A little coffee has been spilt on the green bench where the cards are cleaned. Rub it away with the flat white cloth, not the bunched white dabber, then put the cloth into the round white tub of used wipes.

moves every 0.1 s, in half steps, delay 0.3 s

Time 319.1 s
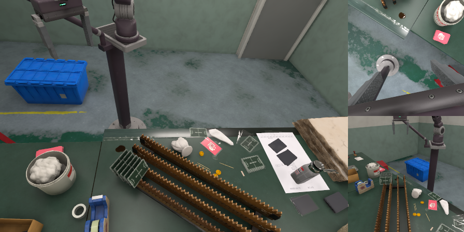C548 R428584388500600500437500422110e451508445

hold
R515504498
R541512494
R568520489
R588526484
R602530483
R605530484
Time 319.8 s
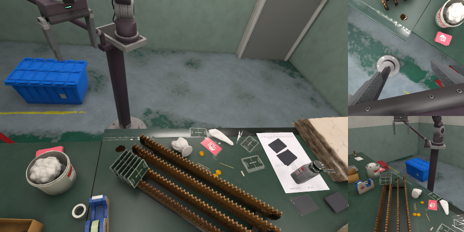C548 R433586387500600500437500422110e452508445

R605528484
R605530484
R604530482
R604530482
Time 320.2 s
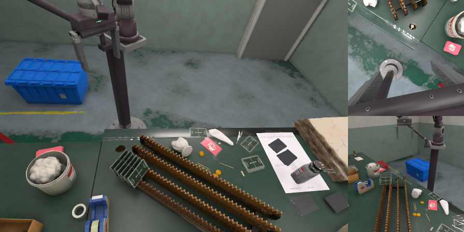C548 R453591384499600500437500422110e460509444

R603528485
R603530485
R594528485
R581524486
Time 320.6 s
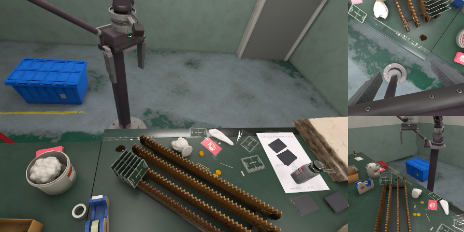C548 R474597381499600500437500422110e470513441

R552514490
R523506495
hold
hold
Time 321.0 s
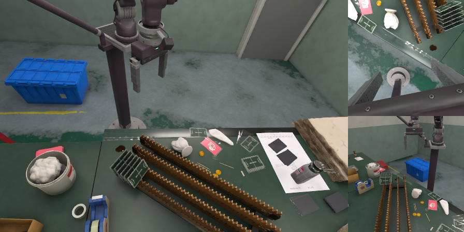C548 R492603378499600500437500422110e479519437

hold
R500500500
R506504499500500500460
R529514501498500497460
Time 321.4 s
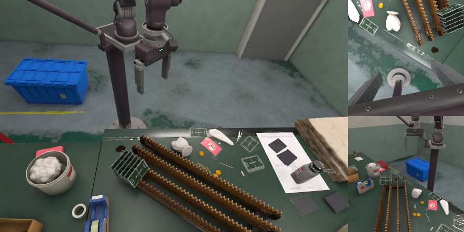C548 R494603378500600500437500422110e480520436

R557528501496498493460
R584542503493498492460
R601552504493498492460
R608556505492498491468
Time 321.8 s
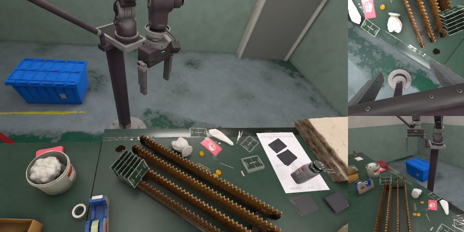C548 R497605378502600499437500422093e481521436

R610556504492498491500
R610554504492498491500
R610554504494496490500
R614556503493496488500
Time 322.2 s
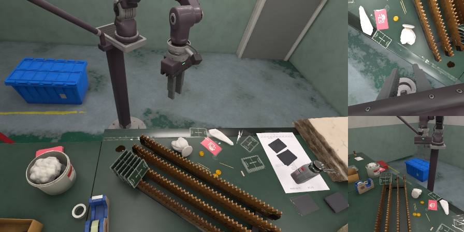C548 R517615379507600495438500421032e490526436

R614556503491498489500
R610554504492498491500
R611556503494498490500
R607560503493498488500
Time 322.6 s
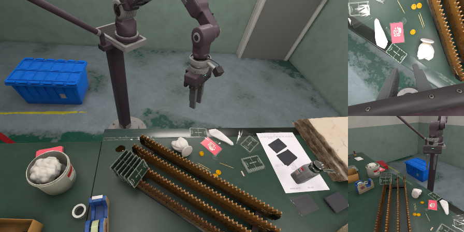C548 R539626380513599491440500420032e500535436

R604568505491498489500
R594578504491496489500
R580584501492496491500
R556578499494498490500
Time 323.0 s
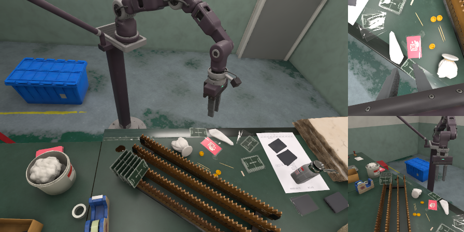C548 R560638381518597487440500420032e511550436

R532562499494498490500
R514536496
hold
R501502497499500498500
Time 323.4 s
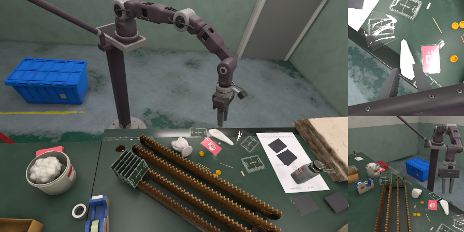C548 R574654382524596483442500419032e519569437

R500500500
hold
hold
R499514498
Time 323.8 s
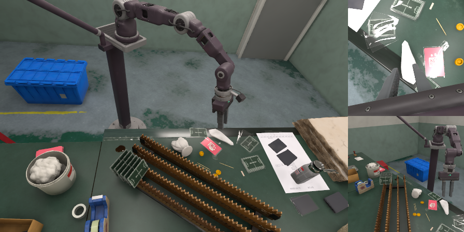C548 R575657381526595482442500418032e519571437

R500536496
R499556494
R500566496497500499500
R500560496
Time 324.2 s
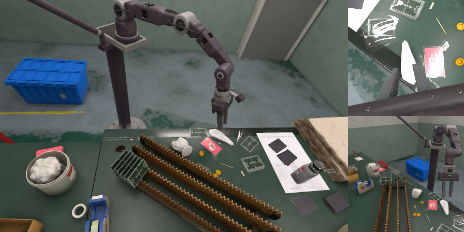C548 R575658381526595482442500418032e519571437

R501546497
R501528497
R502516499
R500510500
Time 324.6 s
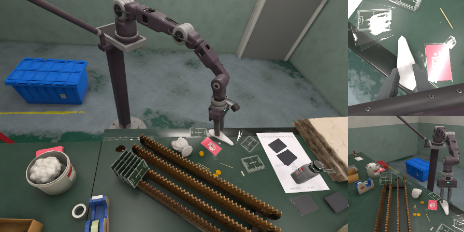C548 R575670380526594481442499418032e519582436

R500508500
hold
R500506500
hold
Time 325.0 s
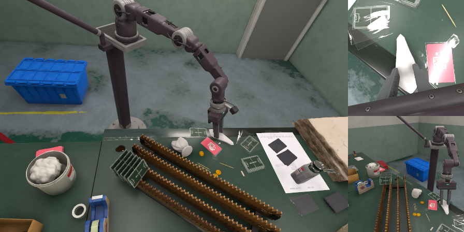C548 R575673380527594481442500418032e519586436

R500504500
hold
hold
R500506500
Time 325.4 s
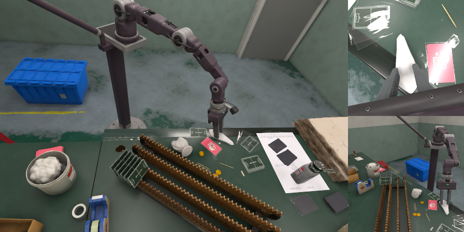C548 R575673380527594481442500418032e519586436

hold
hold
R500506500500500500490
R500504500500500500490
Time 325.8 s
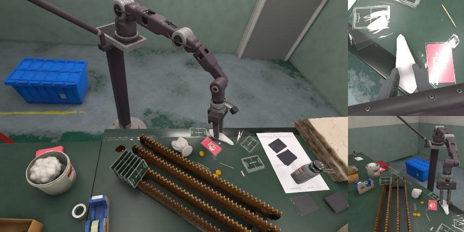C548 R575673380527594481442500418032e519586436

R500504500500500500490
hold
R500506500500500500490
R498506501500500500490
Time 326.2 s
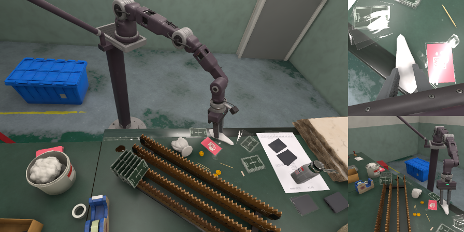C548 R575673380527594481442500418032e519586436

R498506501500500500491
R499506503500500500494
R499506503500500500495
hold
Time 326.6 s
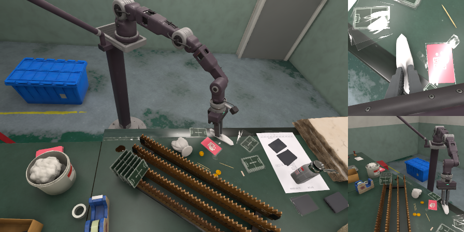C548 R575673380527594481442500418009e519586436

hold
hold
hold
hold
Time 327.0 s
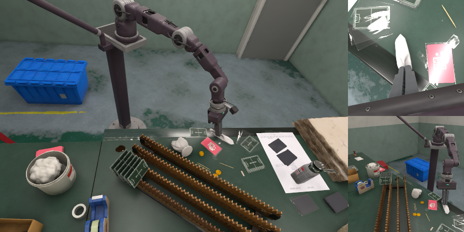C548 R575673380527594480442500418002e519585436

hold
hold
hold
hold
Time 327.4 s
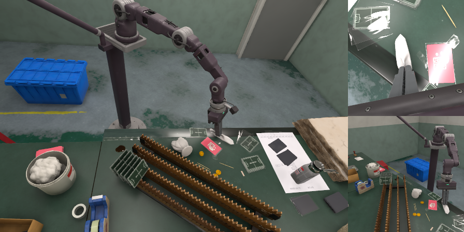C548 R575673380527594480442499418002e519585436

hold
hold
hold
hold
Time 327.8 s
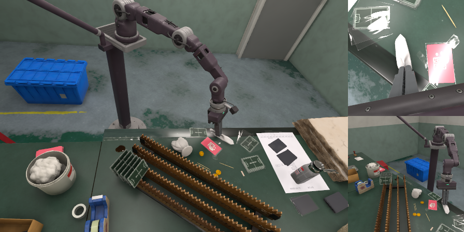C548 R575673380527594480442499418002e519585436

hold
hold
hold
hold
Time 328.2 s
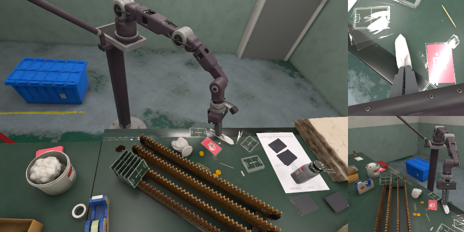C548 R575673380527594480442499418002e519585436

hold
hold
hold
hold
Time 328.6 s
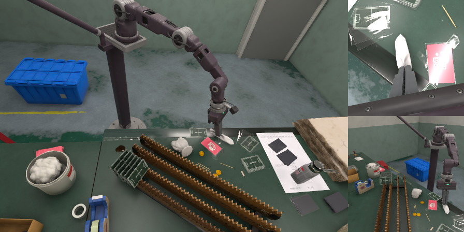C548 R575673380527594480442499418002e519585436

hold
hold
hold
hold
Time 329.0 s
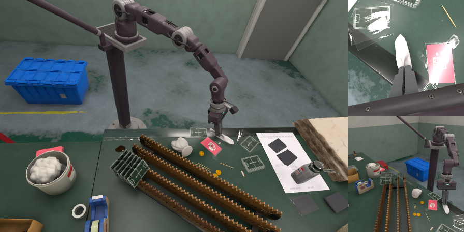C548 R575673380527594480442499418002e519585436

hold
hold
hold
hold
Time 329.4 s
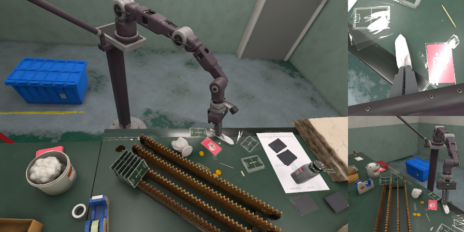C548 R575673380527594480442499418002e519585436

hold
hold
hold
hold
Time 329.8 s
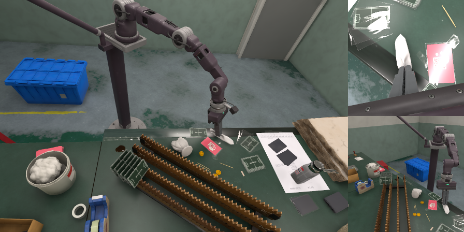C548 R575673380527594480442499418002e519585436

hold
hold
hold
hold
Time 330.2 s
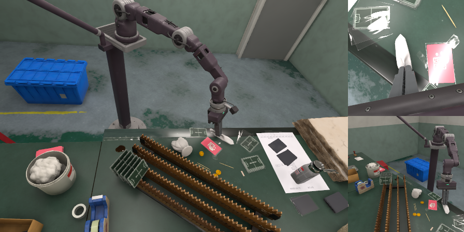C548 R575673380527594480442499418002e519585436

hold
hold
hold
hold
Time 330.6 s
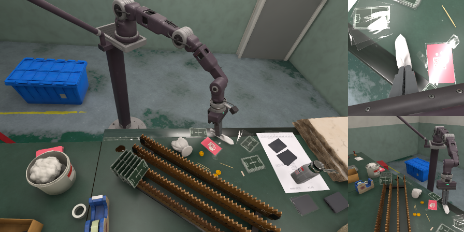C548 R575673380527594480442499418002e519585436

hold
hold
R498484501
R497464502501502502500
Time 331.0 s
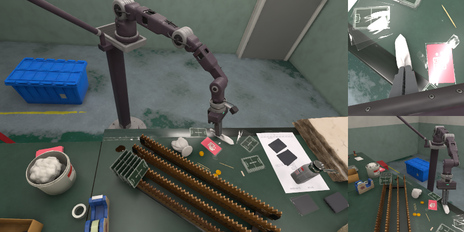C548 R575673380527594480442499418002e519585436

R495438503501506502500
R490422503503512501500
R478406502503518501500
R463398501503524501500
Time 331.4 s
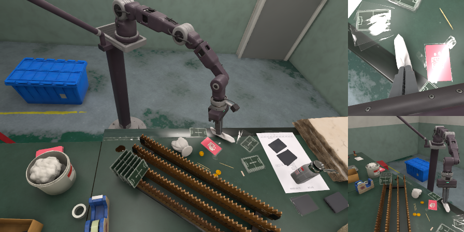C548 R575669380527594480442500419002e519582436

R441402498501526502500
R421414497501528502500
R404434495504528502500
R394450494504528502500
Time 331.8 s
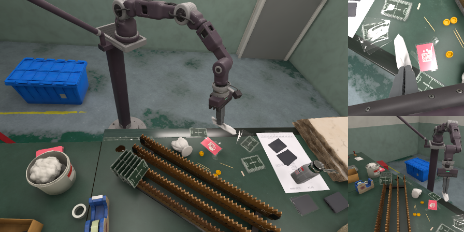C548 R570650381524595478432501427002e519564439

R386466494504526502500
R383476492502526503500
R380480491504528502500
R379482489504528502500
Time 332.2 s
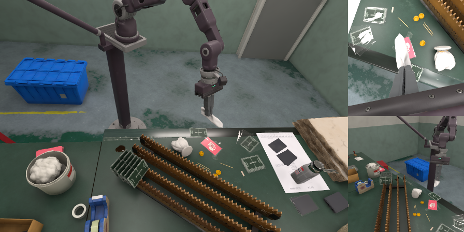C548 R551637379520595475419501441002e512544442

R379482485504528502500
R379486482502526503500
R382488478502526503500
R382492475504528502500
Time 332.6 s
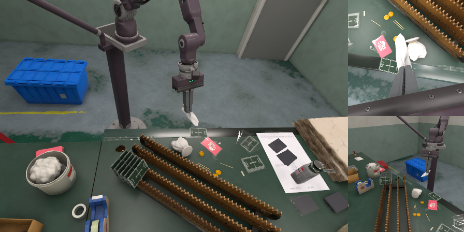C548 R527633377515595474410502457002e503532442

R384494470504528502500
R383496465504526502500
R386500462502526503500
R391506459502526503500
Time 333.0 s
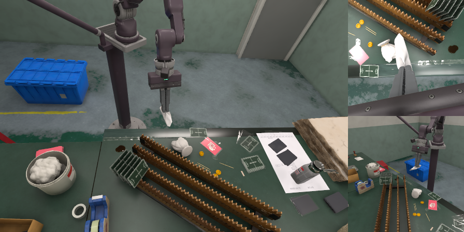C548 R504631373509596473403502474002e494527438

R393520455502528503500
R398534454501526502500
R413558457501522502500
R431574460501518502500
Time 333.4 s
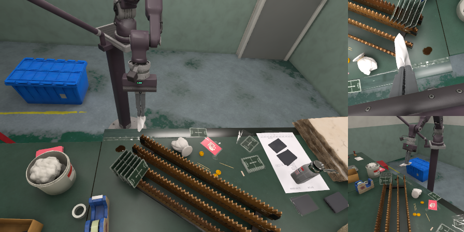C548 R481631364503597474400501492002e484527431

R455578469
R478566478498504501500
R492540491
R498516497
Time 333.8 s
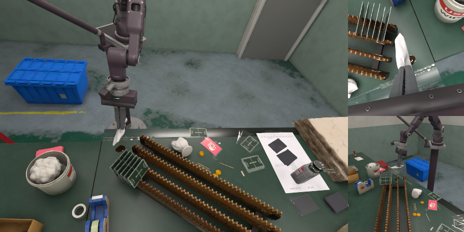C548 R465643356499597476400500507002e477537419

hold
hold
hold
R502520503
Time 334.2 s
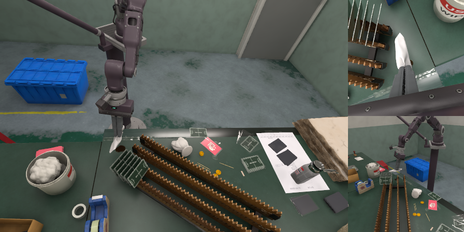C548 R463650354498597475400500507002e476544415

R503544505
R503562505
R501566506
R501566506
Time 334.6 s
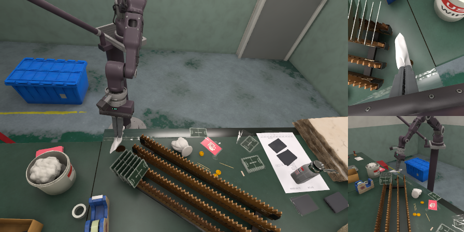C548 R463653354498597475400500507002e476545414

R502564503
R500550500
R500536500497500499500
R500518500
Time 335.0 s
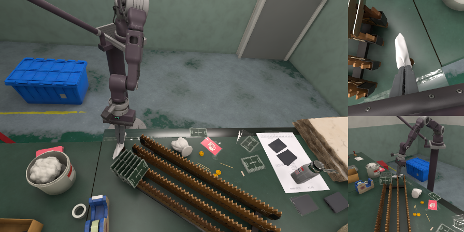C548 R464666355498597475400500507002e476553411

hold
R500500500
hold
hold
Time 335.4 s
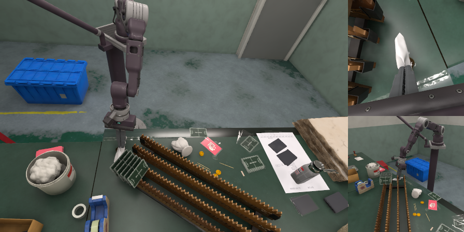C548 R464673355498597474400500507002e476559409

R503500498
R509500492
R511502487
R505502478
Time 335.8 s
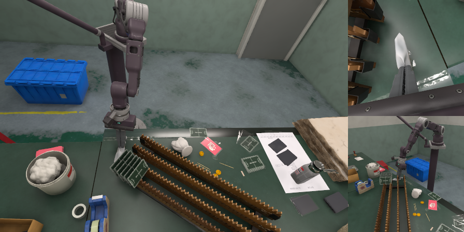C548 R464673355498597474400500507002e476559409

R498502473
R488502477
R481502488
R479502504
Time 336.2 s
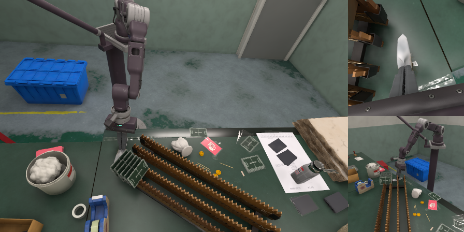C548 R465673352498597474400500507002e477561408

R484502519
R493502530
R504502533
R516502530
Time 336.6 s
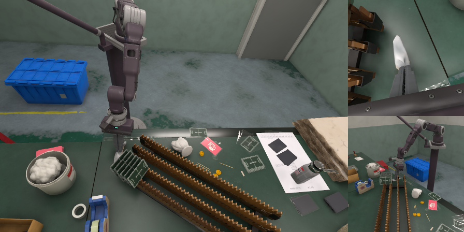C548 R462673351498597474400500507002e474563407

R524502516
R527502495
R522502478
R511502463
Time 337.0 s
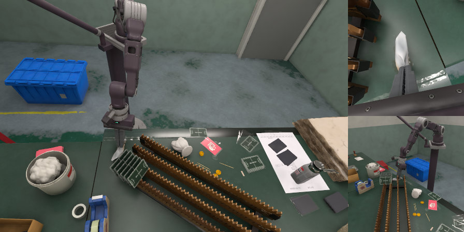C548 R463673356498596473400500507002e475559408

R497502460
R481502465
R472502482
R467500504
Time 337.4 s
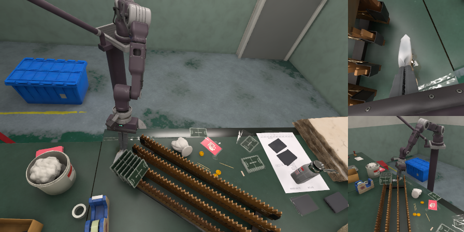C548 R466673352498597474400500507002e478561409

R475502524
R489502539
R505502544
R520502537
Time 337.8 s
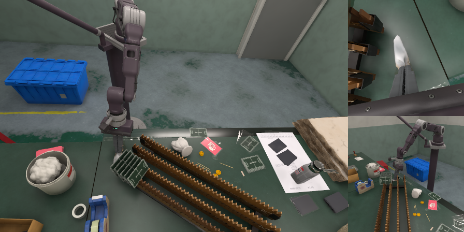C548 R461673350498597474400500507002e474563407

R529502517
R532502495
R526502473
R512502458
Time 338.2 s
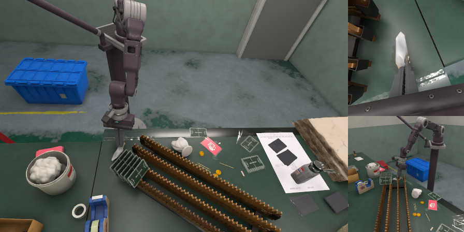C548 R463673357498596473400500507002e475559408

R495502454
R479500461
R470500481
R468500505
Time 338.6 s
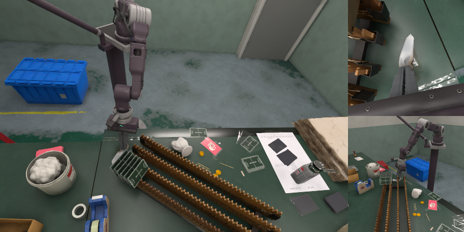C548 R466673352498597474400500507002e478562409

R476502526
R490502541
R506502545
R522502536
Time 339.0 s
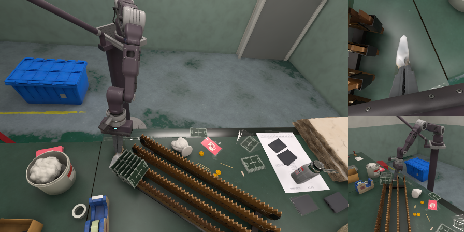C548 R461673350498597474400500507002e474563407

R531502516
R532502495
R526502473
R512502458
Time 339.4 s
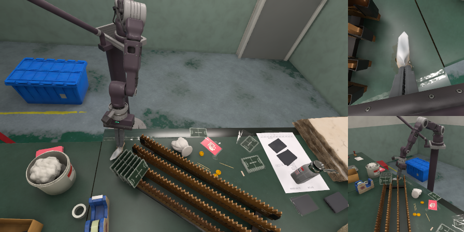C548 R463673357498596473400500507002e475559408

R496502455
R479500461
R470500481
R467500504
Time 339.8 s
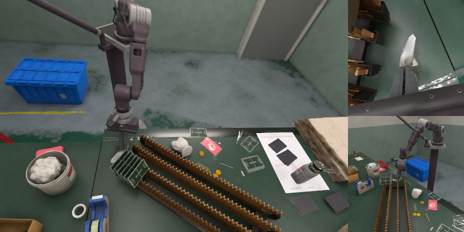C548 R466673352498597474400500507002e478562409

R476502526
R490502541
R506502545
R523502538
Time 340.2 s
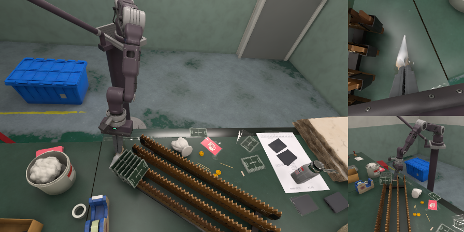C548 R461673350498597474400500507002e474563407

R530502519
R532502495
R526502473
R514502457
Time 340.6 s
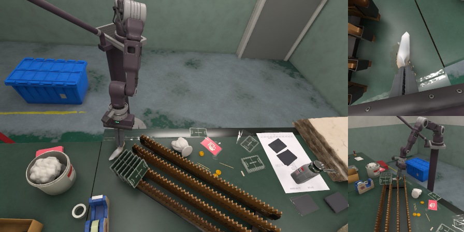C548 R463673357498596473400500507002e475559408

R495502454
R479500461
R470500481
R467500504
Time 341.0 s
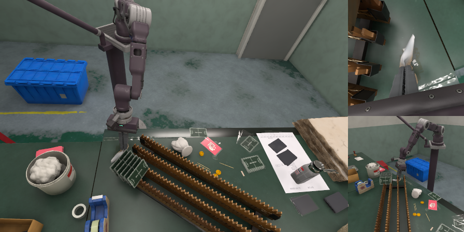C548 R467673352498597474400500507002e478562409

R476500526
R490502541
R508502544
R522502536
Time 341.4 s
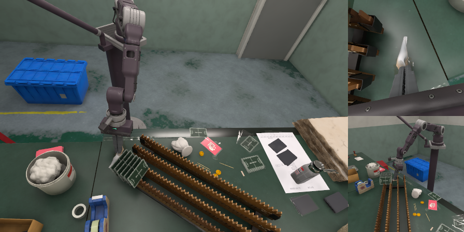C548 R461673350498597474400500507002e474563407

R530502519
R532502495
R523502472
R513502455
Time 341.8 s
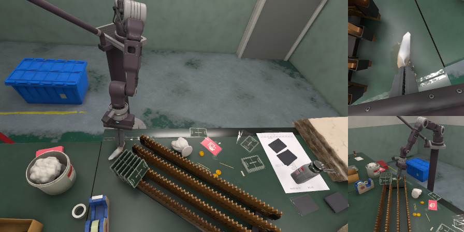C548 R463673357498596473400500507002e475559408

R495502454
R480502463
R470500481
R468500505
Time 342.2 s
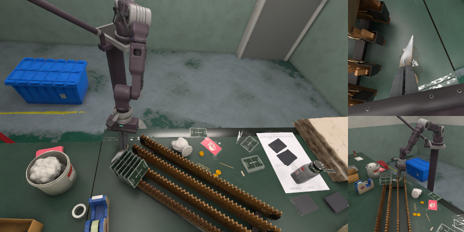C548 R466673352498597474400500507002e478562409

R476500526
R490502541
R506502541
R521502534
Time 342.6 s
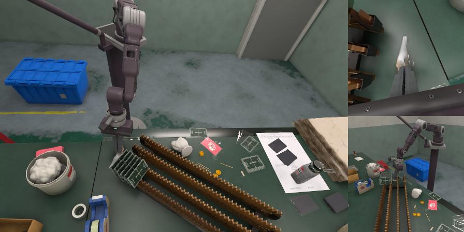C548 R461673350498597474400500507002e474563407

R529502517
R530502496
R523502472
R512502458
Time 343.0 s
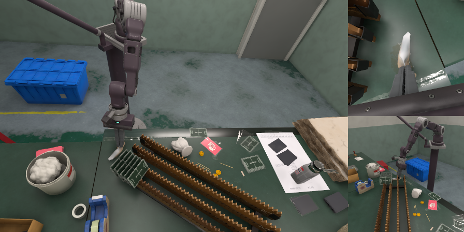C548 R463673357498596473400500507002e475559408

R496502458
R479502466
R471500483
R470502504
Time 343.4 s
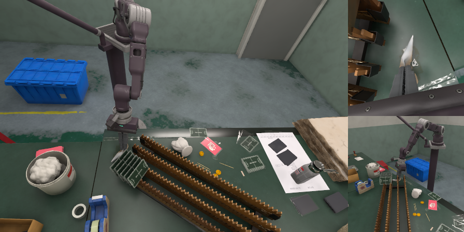C548 R466673352498597474400500507002e478562409

R478502513
hold
hold
hold
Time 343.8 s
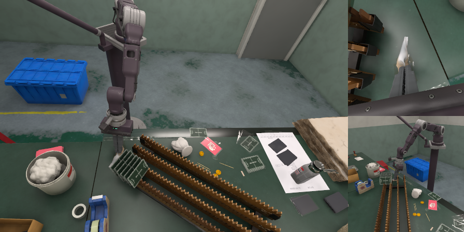C548 R461673350499597474400500507002e474563407

R501500521
R503500536
R515500536
R523500523
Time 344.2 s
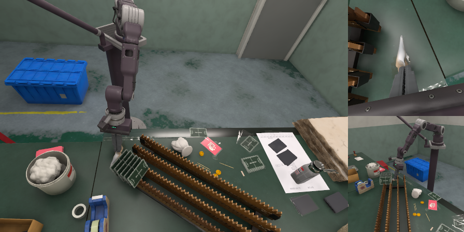C548 R460673351499596474400500507002e473562407

R527500502
R524500486
R513500471
R503498463
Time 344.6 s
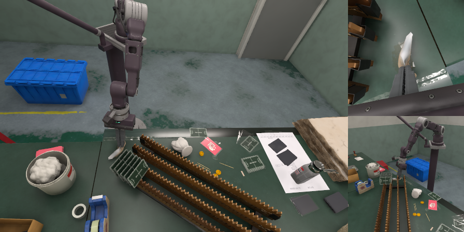C548 R464673357498596474400500507002e476559408

R488498468
R478498478
R476500498
R481500514
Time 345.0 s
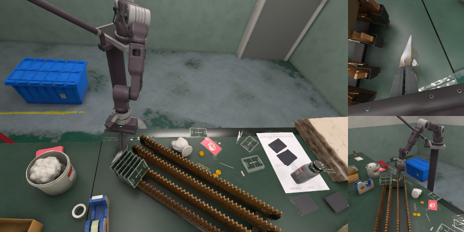C548 R466673351498597474400500507002e478562408

R489500525
R499500529
R509500527
R516496518
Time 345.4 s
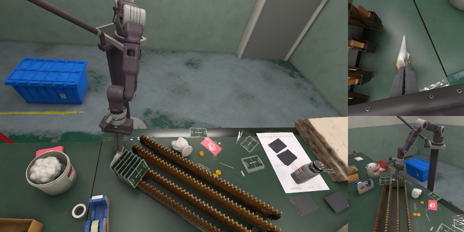C548 R461673351498597474400500507002e474562407

R512476509
R503450501
R491426494
R486412488
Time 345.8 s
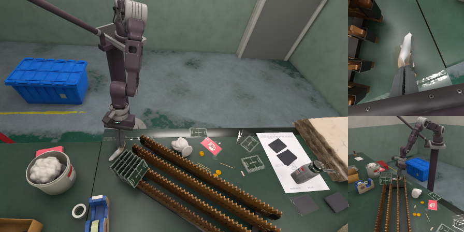C548 R463672356498596474400500507002e475559408

R478412483
R476426480
R482454485
hold
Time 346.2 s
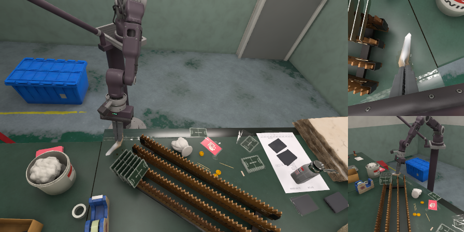C548 R462657354498596474400500507002e475549412

hold
hold
R500500500
R504512500
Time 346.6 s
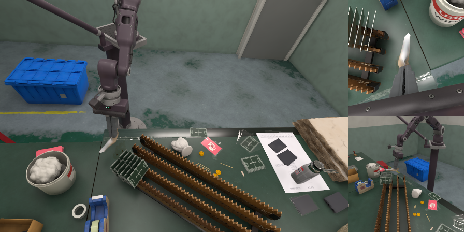C548 R459649352498597474400500507002e472543414

R512534497
R520554495498500501500
R522564494
R519570496497500499500
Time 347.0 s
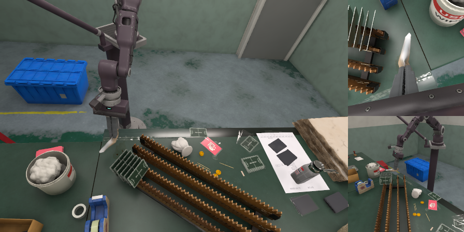C548 R459651352498597474400500507002e472544414

R512572497497500499500
R506564499496500500500
R502548499
R499528498
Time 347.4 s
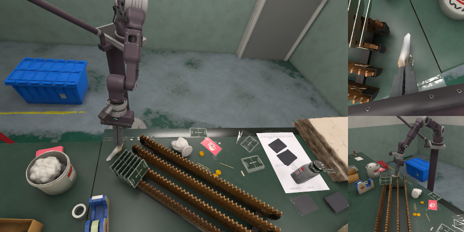C548 R463664351498596473400500507002e476553410

R499512498
hold
hold
R502500499
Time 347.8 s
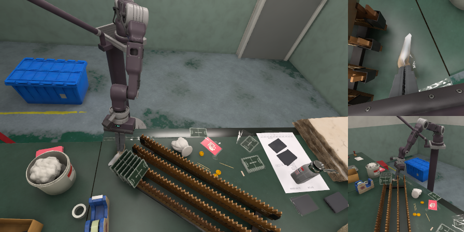C548 R463673351498596472400500507002e476561408

R507500496
R513502490
R510502482
R503500477
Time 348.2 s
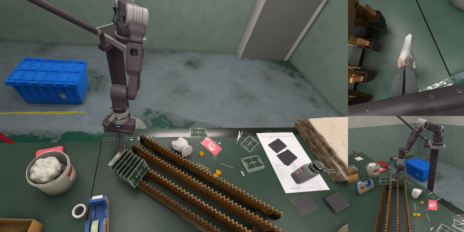C548 R464673351498596471400500507002e476561408

R491500477
R483502484
R479502496
R482502509
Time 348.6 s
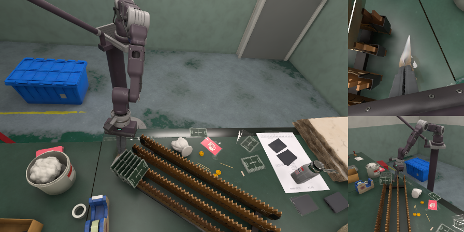C548 R465673347498596472400500507002e477564408

R487502522
R498502527
R509502527
R519502519500500500500
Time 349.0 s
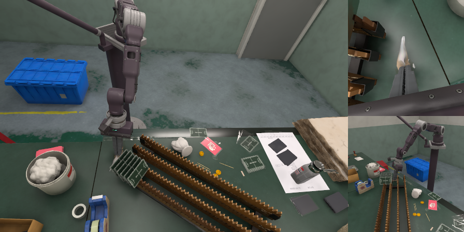C548 R462673347498596471400500507002e474564407

R524502504
R524502490
R514502477
R503500470
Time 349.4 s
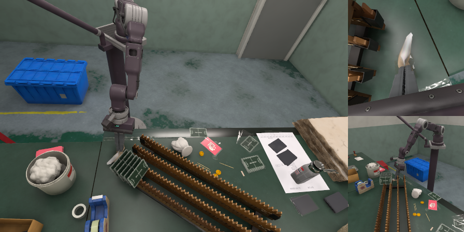C548 R463673351498596471400500507002e476561408

R490500471
R480502479
R475500494
R478502511
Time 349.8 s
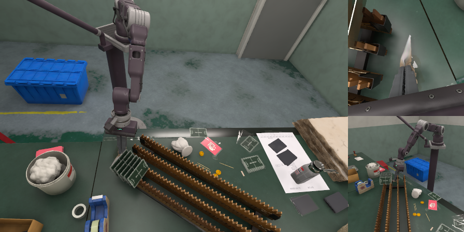C548 R465673347498596471400500507002e477564408

R487502524
R497500530
R510500529
R520502518
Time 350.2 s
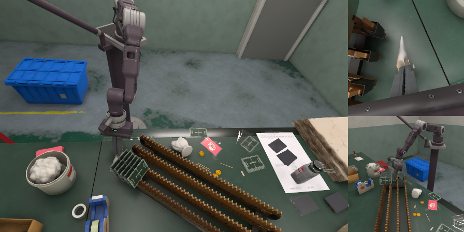C548 R461673347498596471400500507002e474564407

R524502502
R523502488
R513500476
R503502470
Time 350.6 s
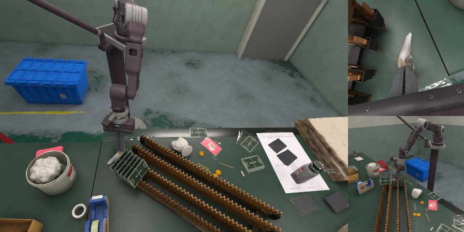C548 R463673351498596471400500507002e476561408

R490502471
R481500481
R476500496
R477500509
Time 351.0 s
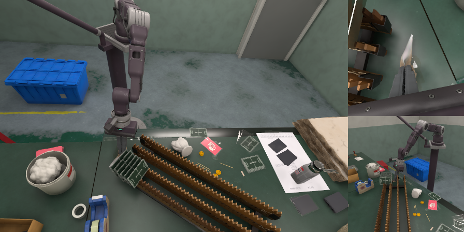C548 R466673347498596471400500507002e477564408

R486500511
hold
hold
hold
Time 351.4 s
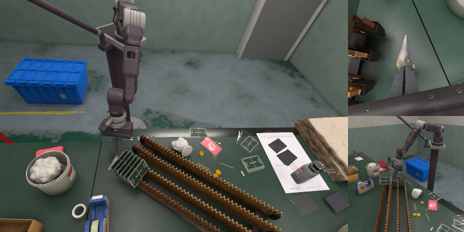C548 R461673346498596471400500507002e474564407

R501500513
R503500524
R511498526
R518498517
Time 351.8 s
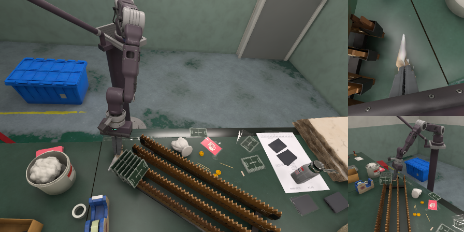C548 R461673347498596471400500507002e474564407

R521500504
R522500489
R512500477
R502500473
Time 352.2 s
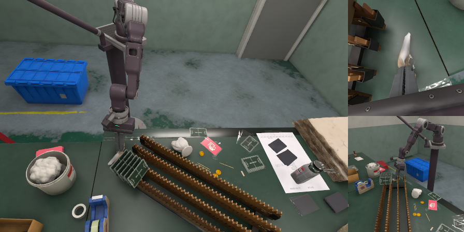C548 R463673351498596471400500507002e476561408

R490500476
R482500485
R478498499
R483498510
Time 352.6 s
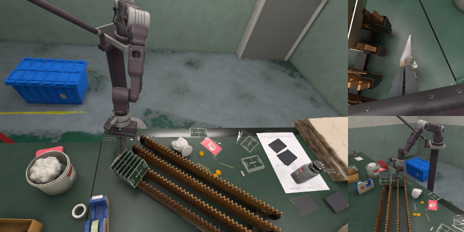C548 R465673347498596471400500507002e477564408

R491498520
R498500524
R508500521
R514496515
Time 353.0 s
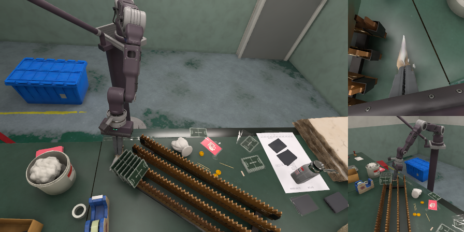C548 R462673347498596471400500507002e474564407

R511476507
R505448501
R496420498
R488406491
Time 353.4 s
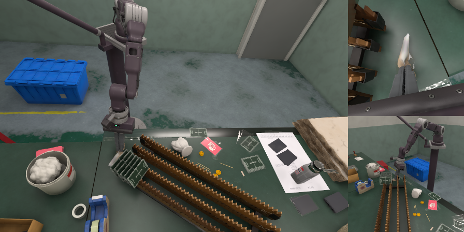C548 R463672351498596471400500507002e476561408

R475400482
R462406472
R452420466
R450438465
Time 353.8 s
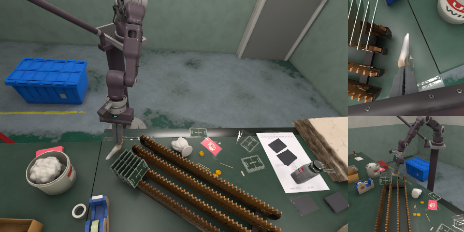C548 R462656350498596471400500507002e475550411

R465464477
hold
hold
hold
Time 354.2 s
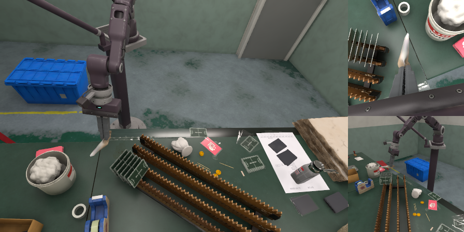C548 R453641343498596471400500507002e468543413

hold
hold
R513524506
R525548515
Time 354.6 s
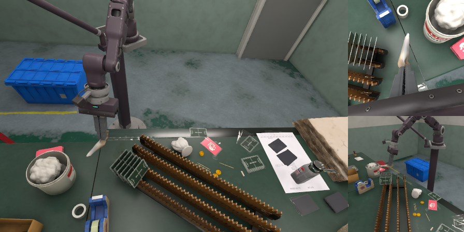C548 R452640343498596471400500507002e467543413

R534566521
R536570525
R537574527
R535572523
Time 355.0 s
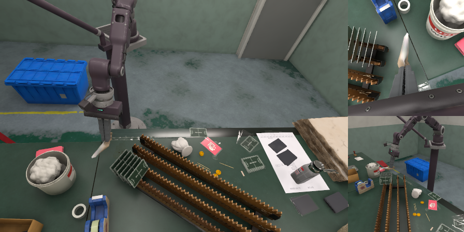C548 R455646345498596471400500507002e469545412

R526576517
R519576512
R509564506
R504544502
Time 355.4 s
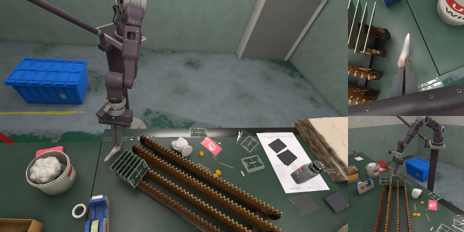C548 R463661350498596471400500507002e475552411

R500522500
hold
hold
hold
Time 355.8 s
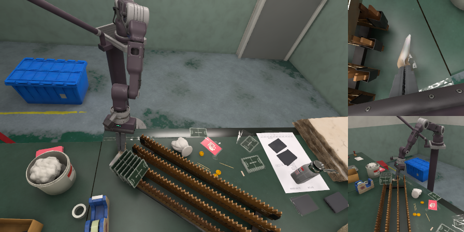C548 R464673351498596471400500507002e477561408

hold
R502502499
R506502494
R507502489
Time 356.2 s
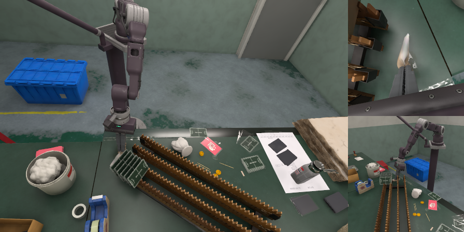C548 R464673351498596471400500507002e477561408

R506500482
R499500482498500501500
R491502485
R486502492
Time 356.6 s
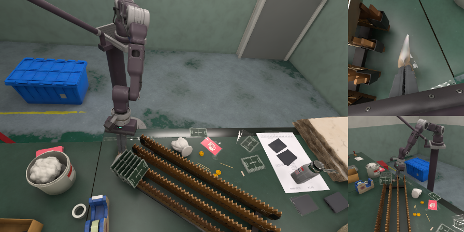C548 R465673349498596471400500507002e477563408

R484502500
R487502510
R495502519
R503502524
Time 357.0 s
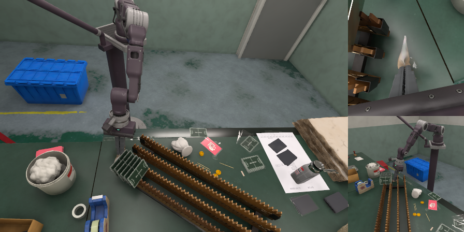C548 R464673347498596471400500507002e476564407

R511502522
R516502511
R520502498
R512502486
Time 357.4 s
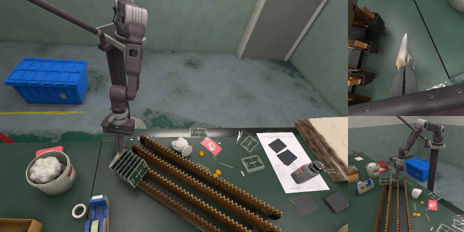C548 R463673350498595470400500507002e476562408

R507502477
R497500476
R489500478
R484502489
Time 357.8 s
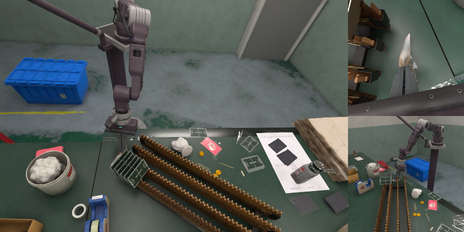C548 R466673350497596471400499507002e478562408

R482502501
R485500514
R495500522
R505502523
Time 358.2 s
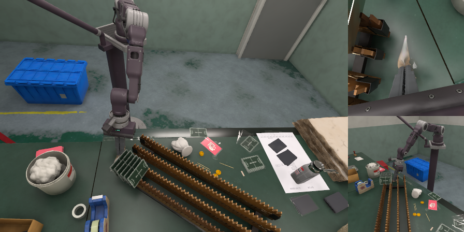C548 R464673346498596471400500507002e476565407

R512502521
R516502511
R518502499
R512502486
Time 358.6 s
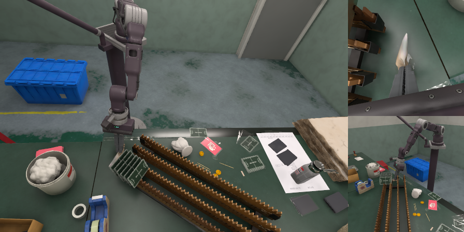C548 R463673350498595470400500507002e475562408

R509502476
R499500475
R488500479
R482502490
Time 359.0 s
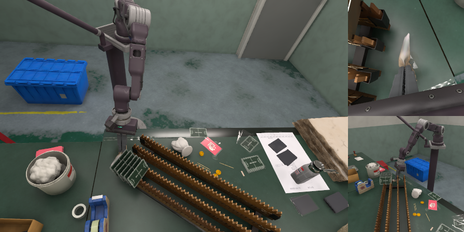C548 R466673350497596471400499507002e478562408

R482502501
R486500515
R493500523
R499502522
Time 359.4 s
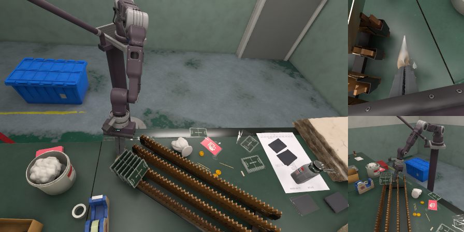C548 R464673346498596471400500507002e476565407

hold
hold
hold
R508500505
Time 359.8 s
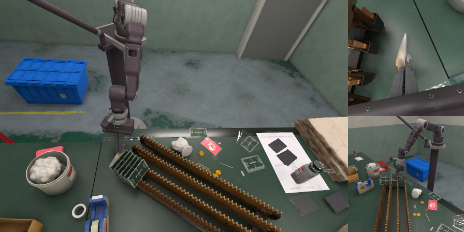C548 R462673350498595470400500507002e475562407

R515500510
R518498503
R515498491
R509500480
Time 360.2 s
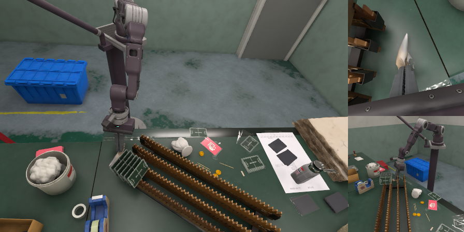C548 R463673351497596470400500507002e476562408

R502500476
R492498479
R485498486
R485500498
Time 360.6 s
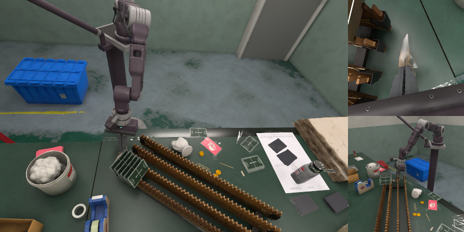C548 R466673349497596471400500507002e478563408

R486500508
R491498517
R499498522
R507500519
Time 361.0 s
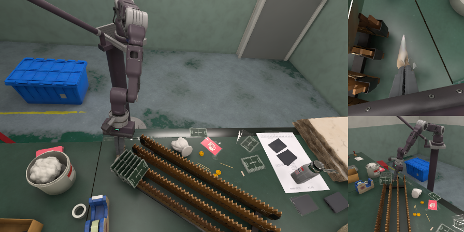C548 R463673347498596471400500507002e476564407

R513496513
R510478508
R504454502
R500428500
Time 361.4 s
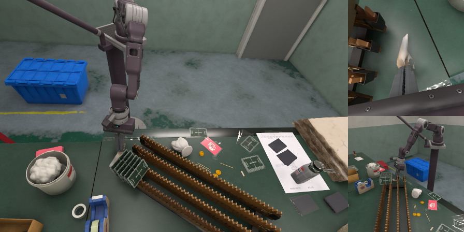C548 R463673351498595470400500507002e476561408

R498414497
R489408490
R479412485
R464418475
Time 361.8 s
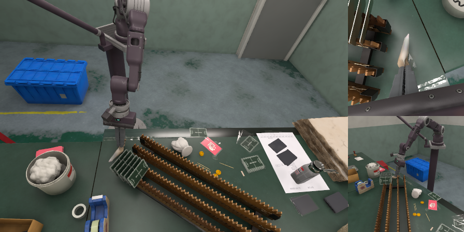C548 R464662351498595470400500507002e477554410

R454426467
R448440464
R450452465
R467474476
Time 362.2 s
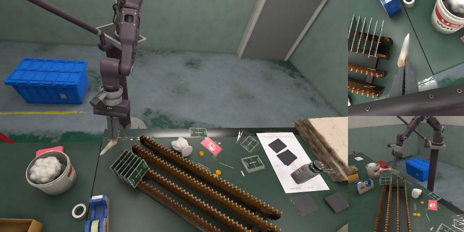C548 R459645347498595470400500507002e473543414

hold
R499500498
R500500500
hold
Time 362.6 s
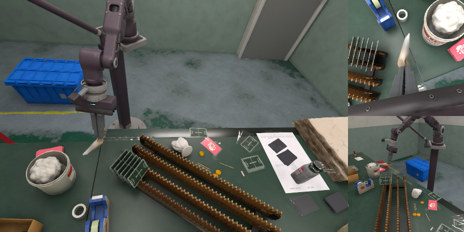C548 R451636342498596471400500507002e466542413

hold
R504504502502500499500
R515522517511500498500
R529546532520500498500
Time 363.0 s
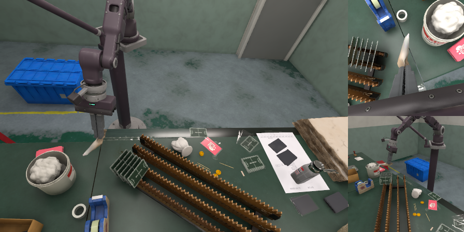C548 R451637342498596471400500507002e466542413

R543564544525500499500
R549576550527500498500
R550582552527500498500
R546584549527500498500
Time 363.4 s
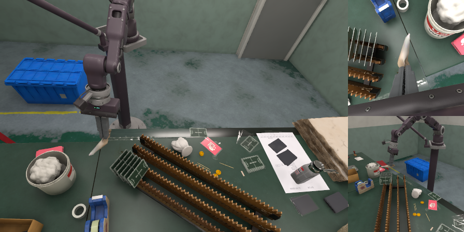C548 R455643346499598479400500507002e467544412

R538590543527500498500
R527592533524500497500
R517576520517500497500
R507550508
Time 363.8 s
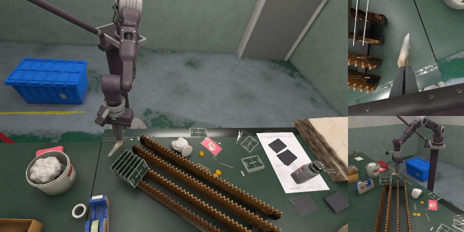C548 R464659356499600497400499507002e472555409

R501524502
hold
hold
hold
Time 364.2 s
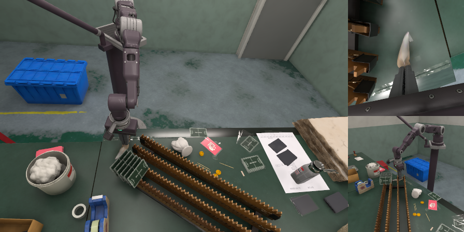C548 R467672359500600508400500507002e472570405

R512500500
R522502501
R520502506
R509502511
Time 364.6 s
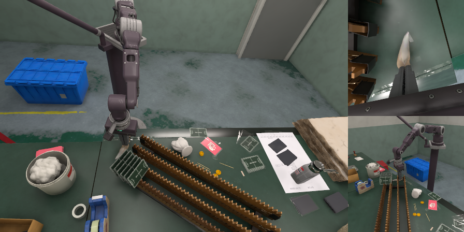C548 R467673359501600507400500507002e472570405

R495500515
R485500514
R477500509
R476500503
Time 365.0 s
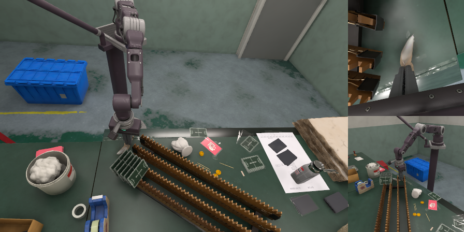C548 R470673361501600507400500507002e474570406

R481500493
R492500486
R506500482
R516500483
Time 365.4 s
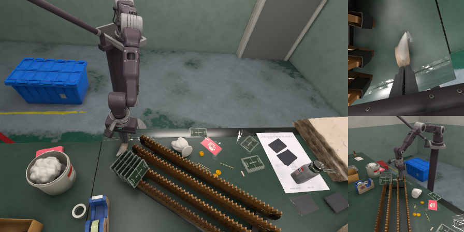C548 R466673362501600507400500507002e472567405

R524500490
R525500499
R519502507
R508502514
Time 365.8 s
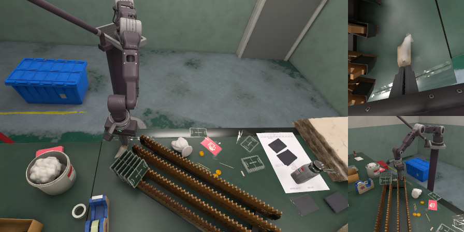C548 R467673359501600507400500507002e472571405

R497500518
R485498518
R478500513
R475500506
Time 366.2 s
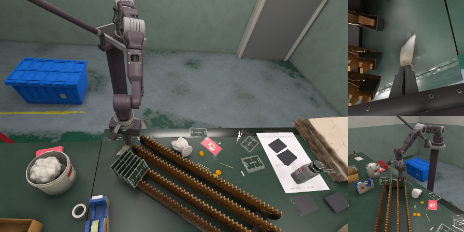C548 R470673361501600507400500507002e474570405

R484500496
R491500489
R506500487
R516500488
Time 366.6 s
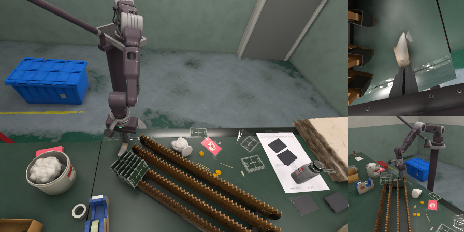C548 R466673363501600507400500507002e473567406

R525502494
R526502501
R520500509
R510500517
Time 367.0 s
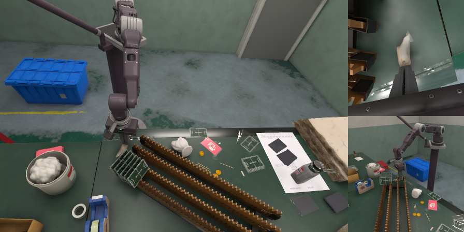C548 R468673360501600507400500507002e472569405

R495500519
R485500518
R478500513
R475500506
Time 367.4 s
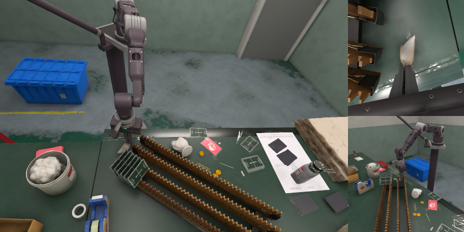C548 R471673363500600507400500507002e475568406

R482500497
R494500490
R506500487
R516500488
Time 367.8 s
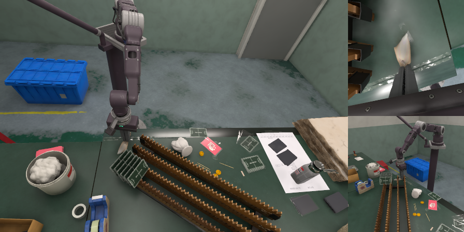C548 R467673365501600507400500507002e473565406

R524500493
R526500501
R521500511
R510500517
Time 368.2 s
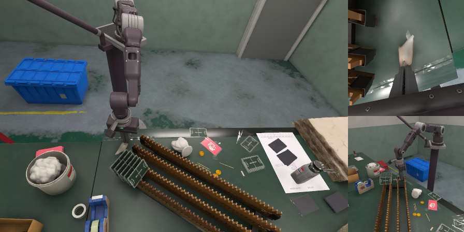C548 R468673362501600507400500507002e473567406

R497500518
R487496517
R487476510496502500500
R491450501491502501500
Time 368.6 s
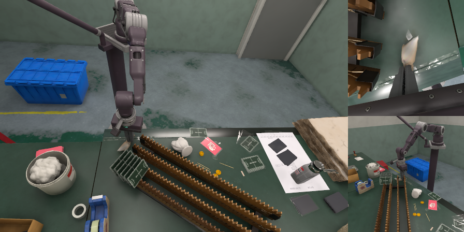C548 R472673364501600507400500507002e476566407

R489422486485502502500
R482402474480502502500
R471398459478504502500
R458404446476504503500
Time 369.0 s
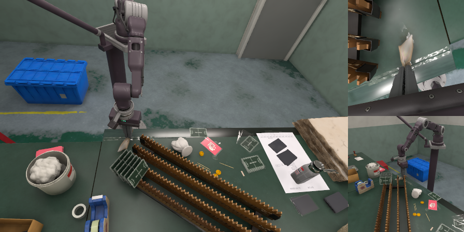C548 R469666366501600503400500508002e476559408

R446420434477504505500
R439432427477504505500
R439446427476504503500
R446460434478502502500
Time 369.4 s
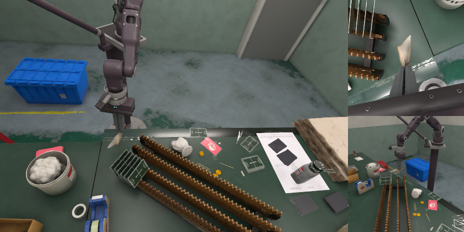C548 R463647357499599486401500510002e474544414

R465478458485502502500
hold
hold
hold
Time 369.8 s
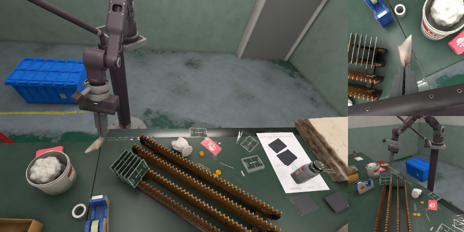C548 R452637343497596472401501512002e467541414

hold
R500498500
hold
hold
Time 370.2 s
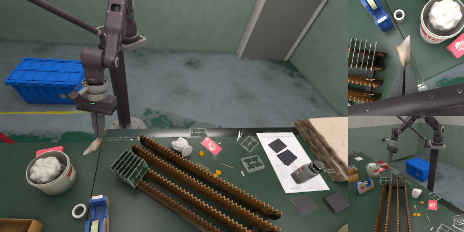C548 R451636342496595471401500513002e467541414

hold
hold
R481494488498502501500
R462486476497504502500
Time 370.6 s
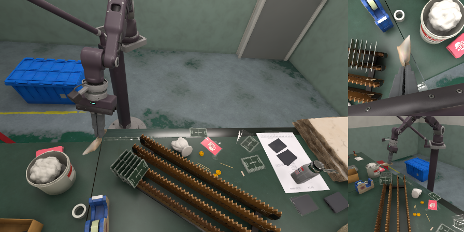C548 R451636342496595470401500513002e467541414

R441480464496504500500
R429478456496504500500
R420480453496504500500
R419486451494506501500
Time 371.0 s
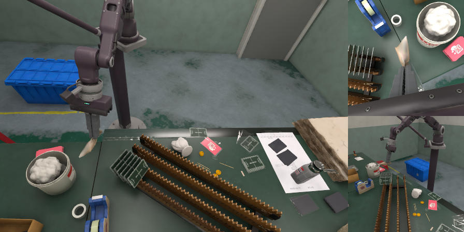C548 R446634339495595469401500514002e465542413

R418492449494506501500
R422498452494506501500
R431502460494504501500
R451504469494504501500
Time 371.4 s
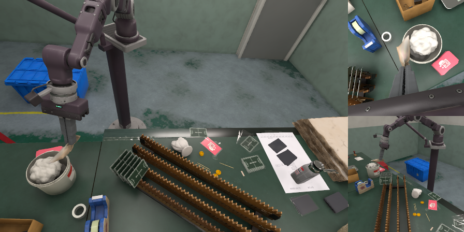C548 R431631330494594467402500518002e454548409

R471504480
hold
hold
R499498498498500501500
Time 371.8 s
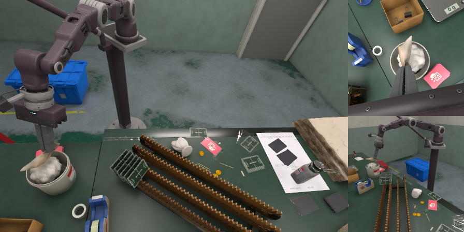C548 R419631322493593464402500520002e444560405

hold
hold
hold
hold
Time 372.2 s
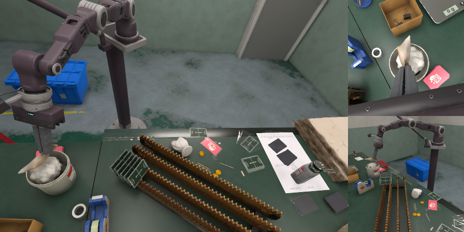C548 R418631322492593463402500521002e443562404

hold
R501524502
R498550501
R498566501
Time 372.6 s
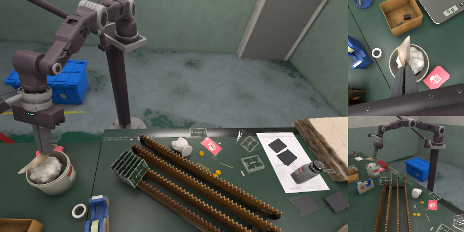C548 R418631321492593463402500521002e444562404

R498566501
R500558500
R500550500
R500540500
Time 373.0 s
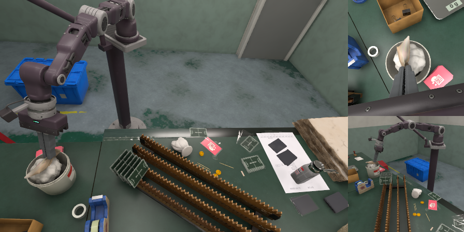C548 R418641322492593463402500521002e443565403

R498536501500502500500
R500528500
R500524500
R500514500
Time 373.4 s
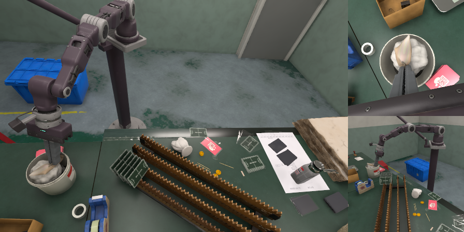C548 R418650322492593463402500521002e443571402

hold
hold
hold
hold
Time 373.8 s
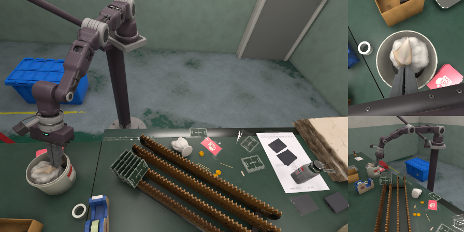C548 R418654322492593463402500521002e443574402

R500502500500500500520
hold
hold
hold
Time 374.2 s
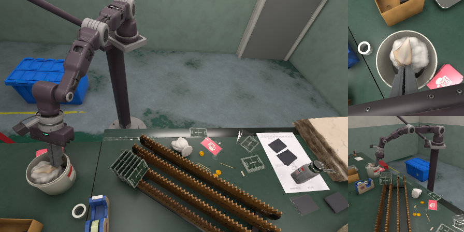C548 R418654322492593463402500521002e443574402

hold
hold
R498500501
R499492503
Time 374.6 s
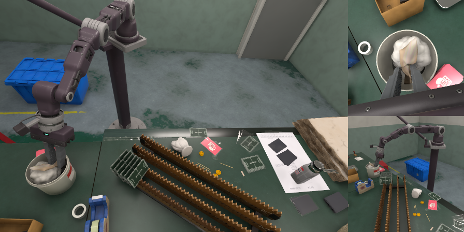C548 R418654322492593463402500521022e444574402

R500480507
R501466509
R503454512
R503430512
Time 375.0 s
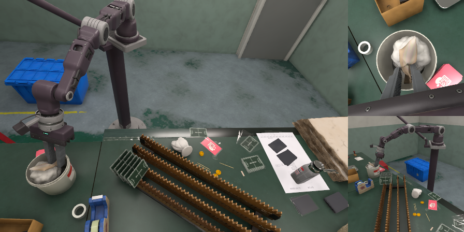C548 R418653322492593463402500521022e444573402

R503412512
R502400508
R503402505
R501414502
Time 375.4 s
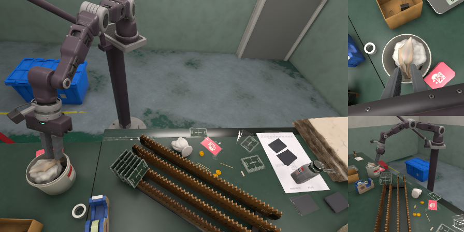C548 R418642324492592463402500521022e445563404

R500434500
R500462500
R500486500
R500498500
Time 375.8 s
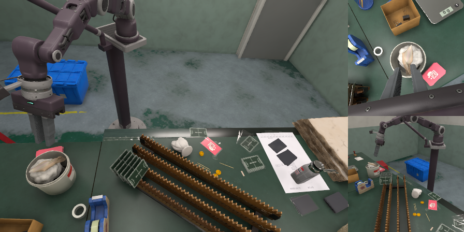C548 R418623325492593463402500521022e445551407

hold
hold
R495522484496500500478
R490544468491500501500
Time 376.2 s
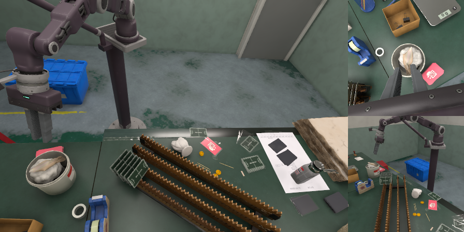C548 R418620325492593463402500521022e445550408

R486566454488500503500
R485576453488500503500
R490574464489500502500
R495562480491500501500
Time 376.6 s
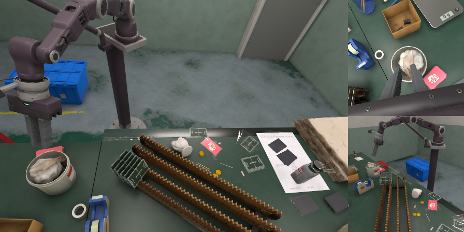C548 R417626322491591460402500521012e444554406

R501546490
R507536496
R517524494
R526520493
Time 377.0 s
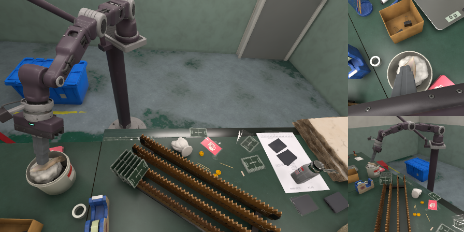C548 R416639316490589455402500521000e443567403

R527522491
R524528493
R517534494
R513534494
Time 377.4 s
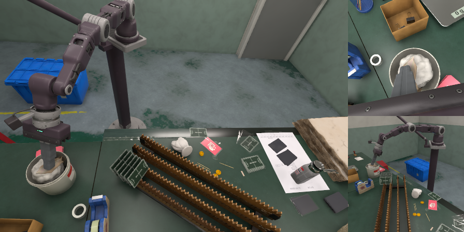C548 R419644315490588454402500521000e445570402

R505536497
R502532499
R500522500
hold
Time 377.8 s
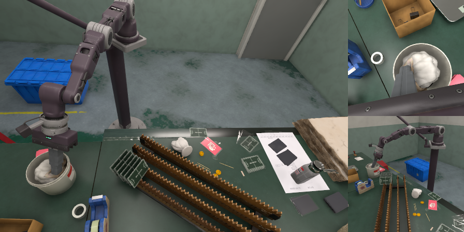C548 R423651313490588454402500521000e447576402

hold
hold
R500492507
R500480512
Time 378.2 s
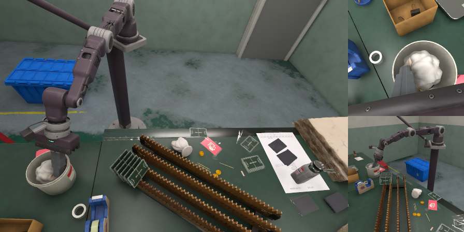C548 R423654313490588454402500521000e447580402

R503466517
R504456521
R506446525
R505440527e518428515
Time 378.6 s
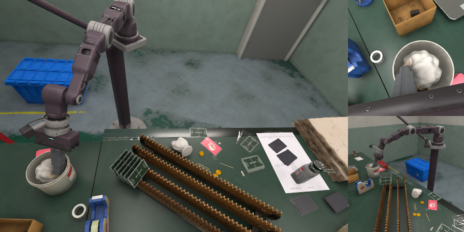C548 R423651314490588454402501521000e447575402

R507438526
R506442525
R503464517
R501486506
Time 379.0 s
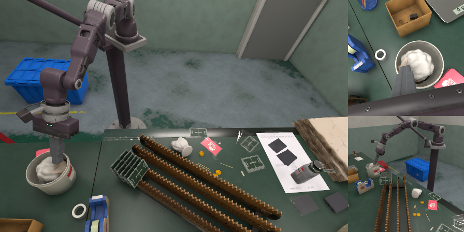C548 R424640319490588454402501521000e450561404

hold
hold
R500500500
R500488500500498500540
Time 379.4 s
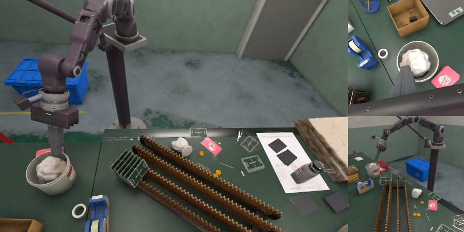C548 R425634322490588454402501521000e452553407

R500464500500498500540
R500446500500500500540
R500440500500502500540
R500446500500500500540
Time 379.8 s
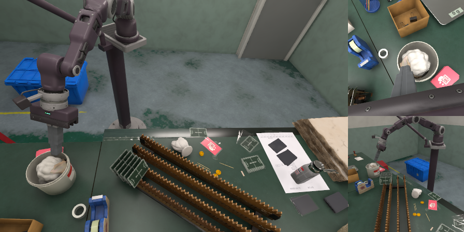C548 R425632322491588454402500521000e452552407

R500456500500500500540
R500470500500500500540
R500486500500500500539
hold
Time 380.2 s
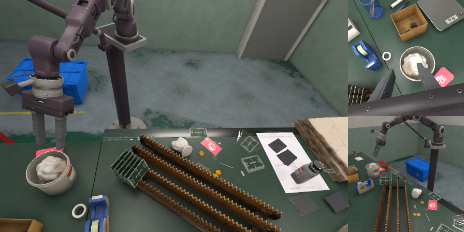C548 R425621322491588454402500521061e452547409

hold
hold
hold
hold
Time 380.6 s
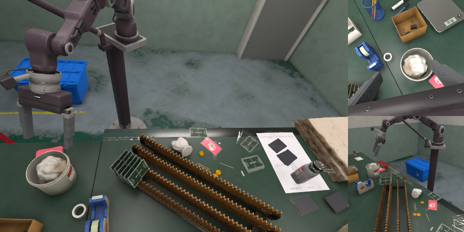C548 R425618322491588454402501521110e451545410

hold
hold
hold
hold
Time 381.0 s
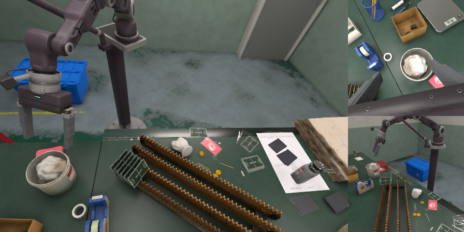C548 R425618322491588454402501521110e451545410

hold
hold
hold
hold
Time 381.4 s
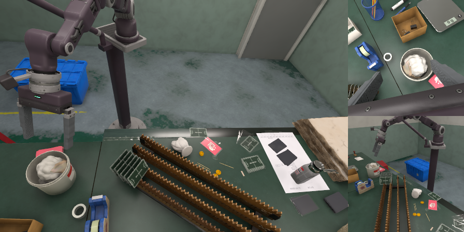C548 R425618322491588454402501521110e451545410

hold
hold
hold
hold
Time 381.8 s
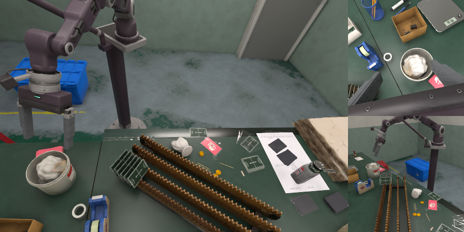C548 R425618322491588454402501521110e451545410

done
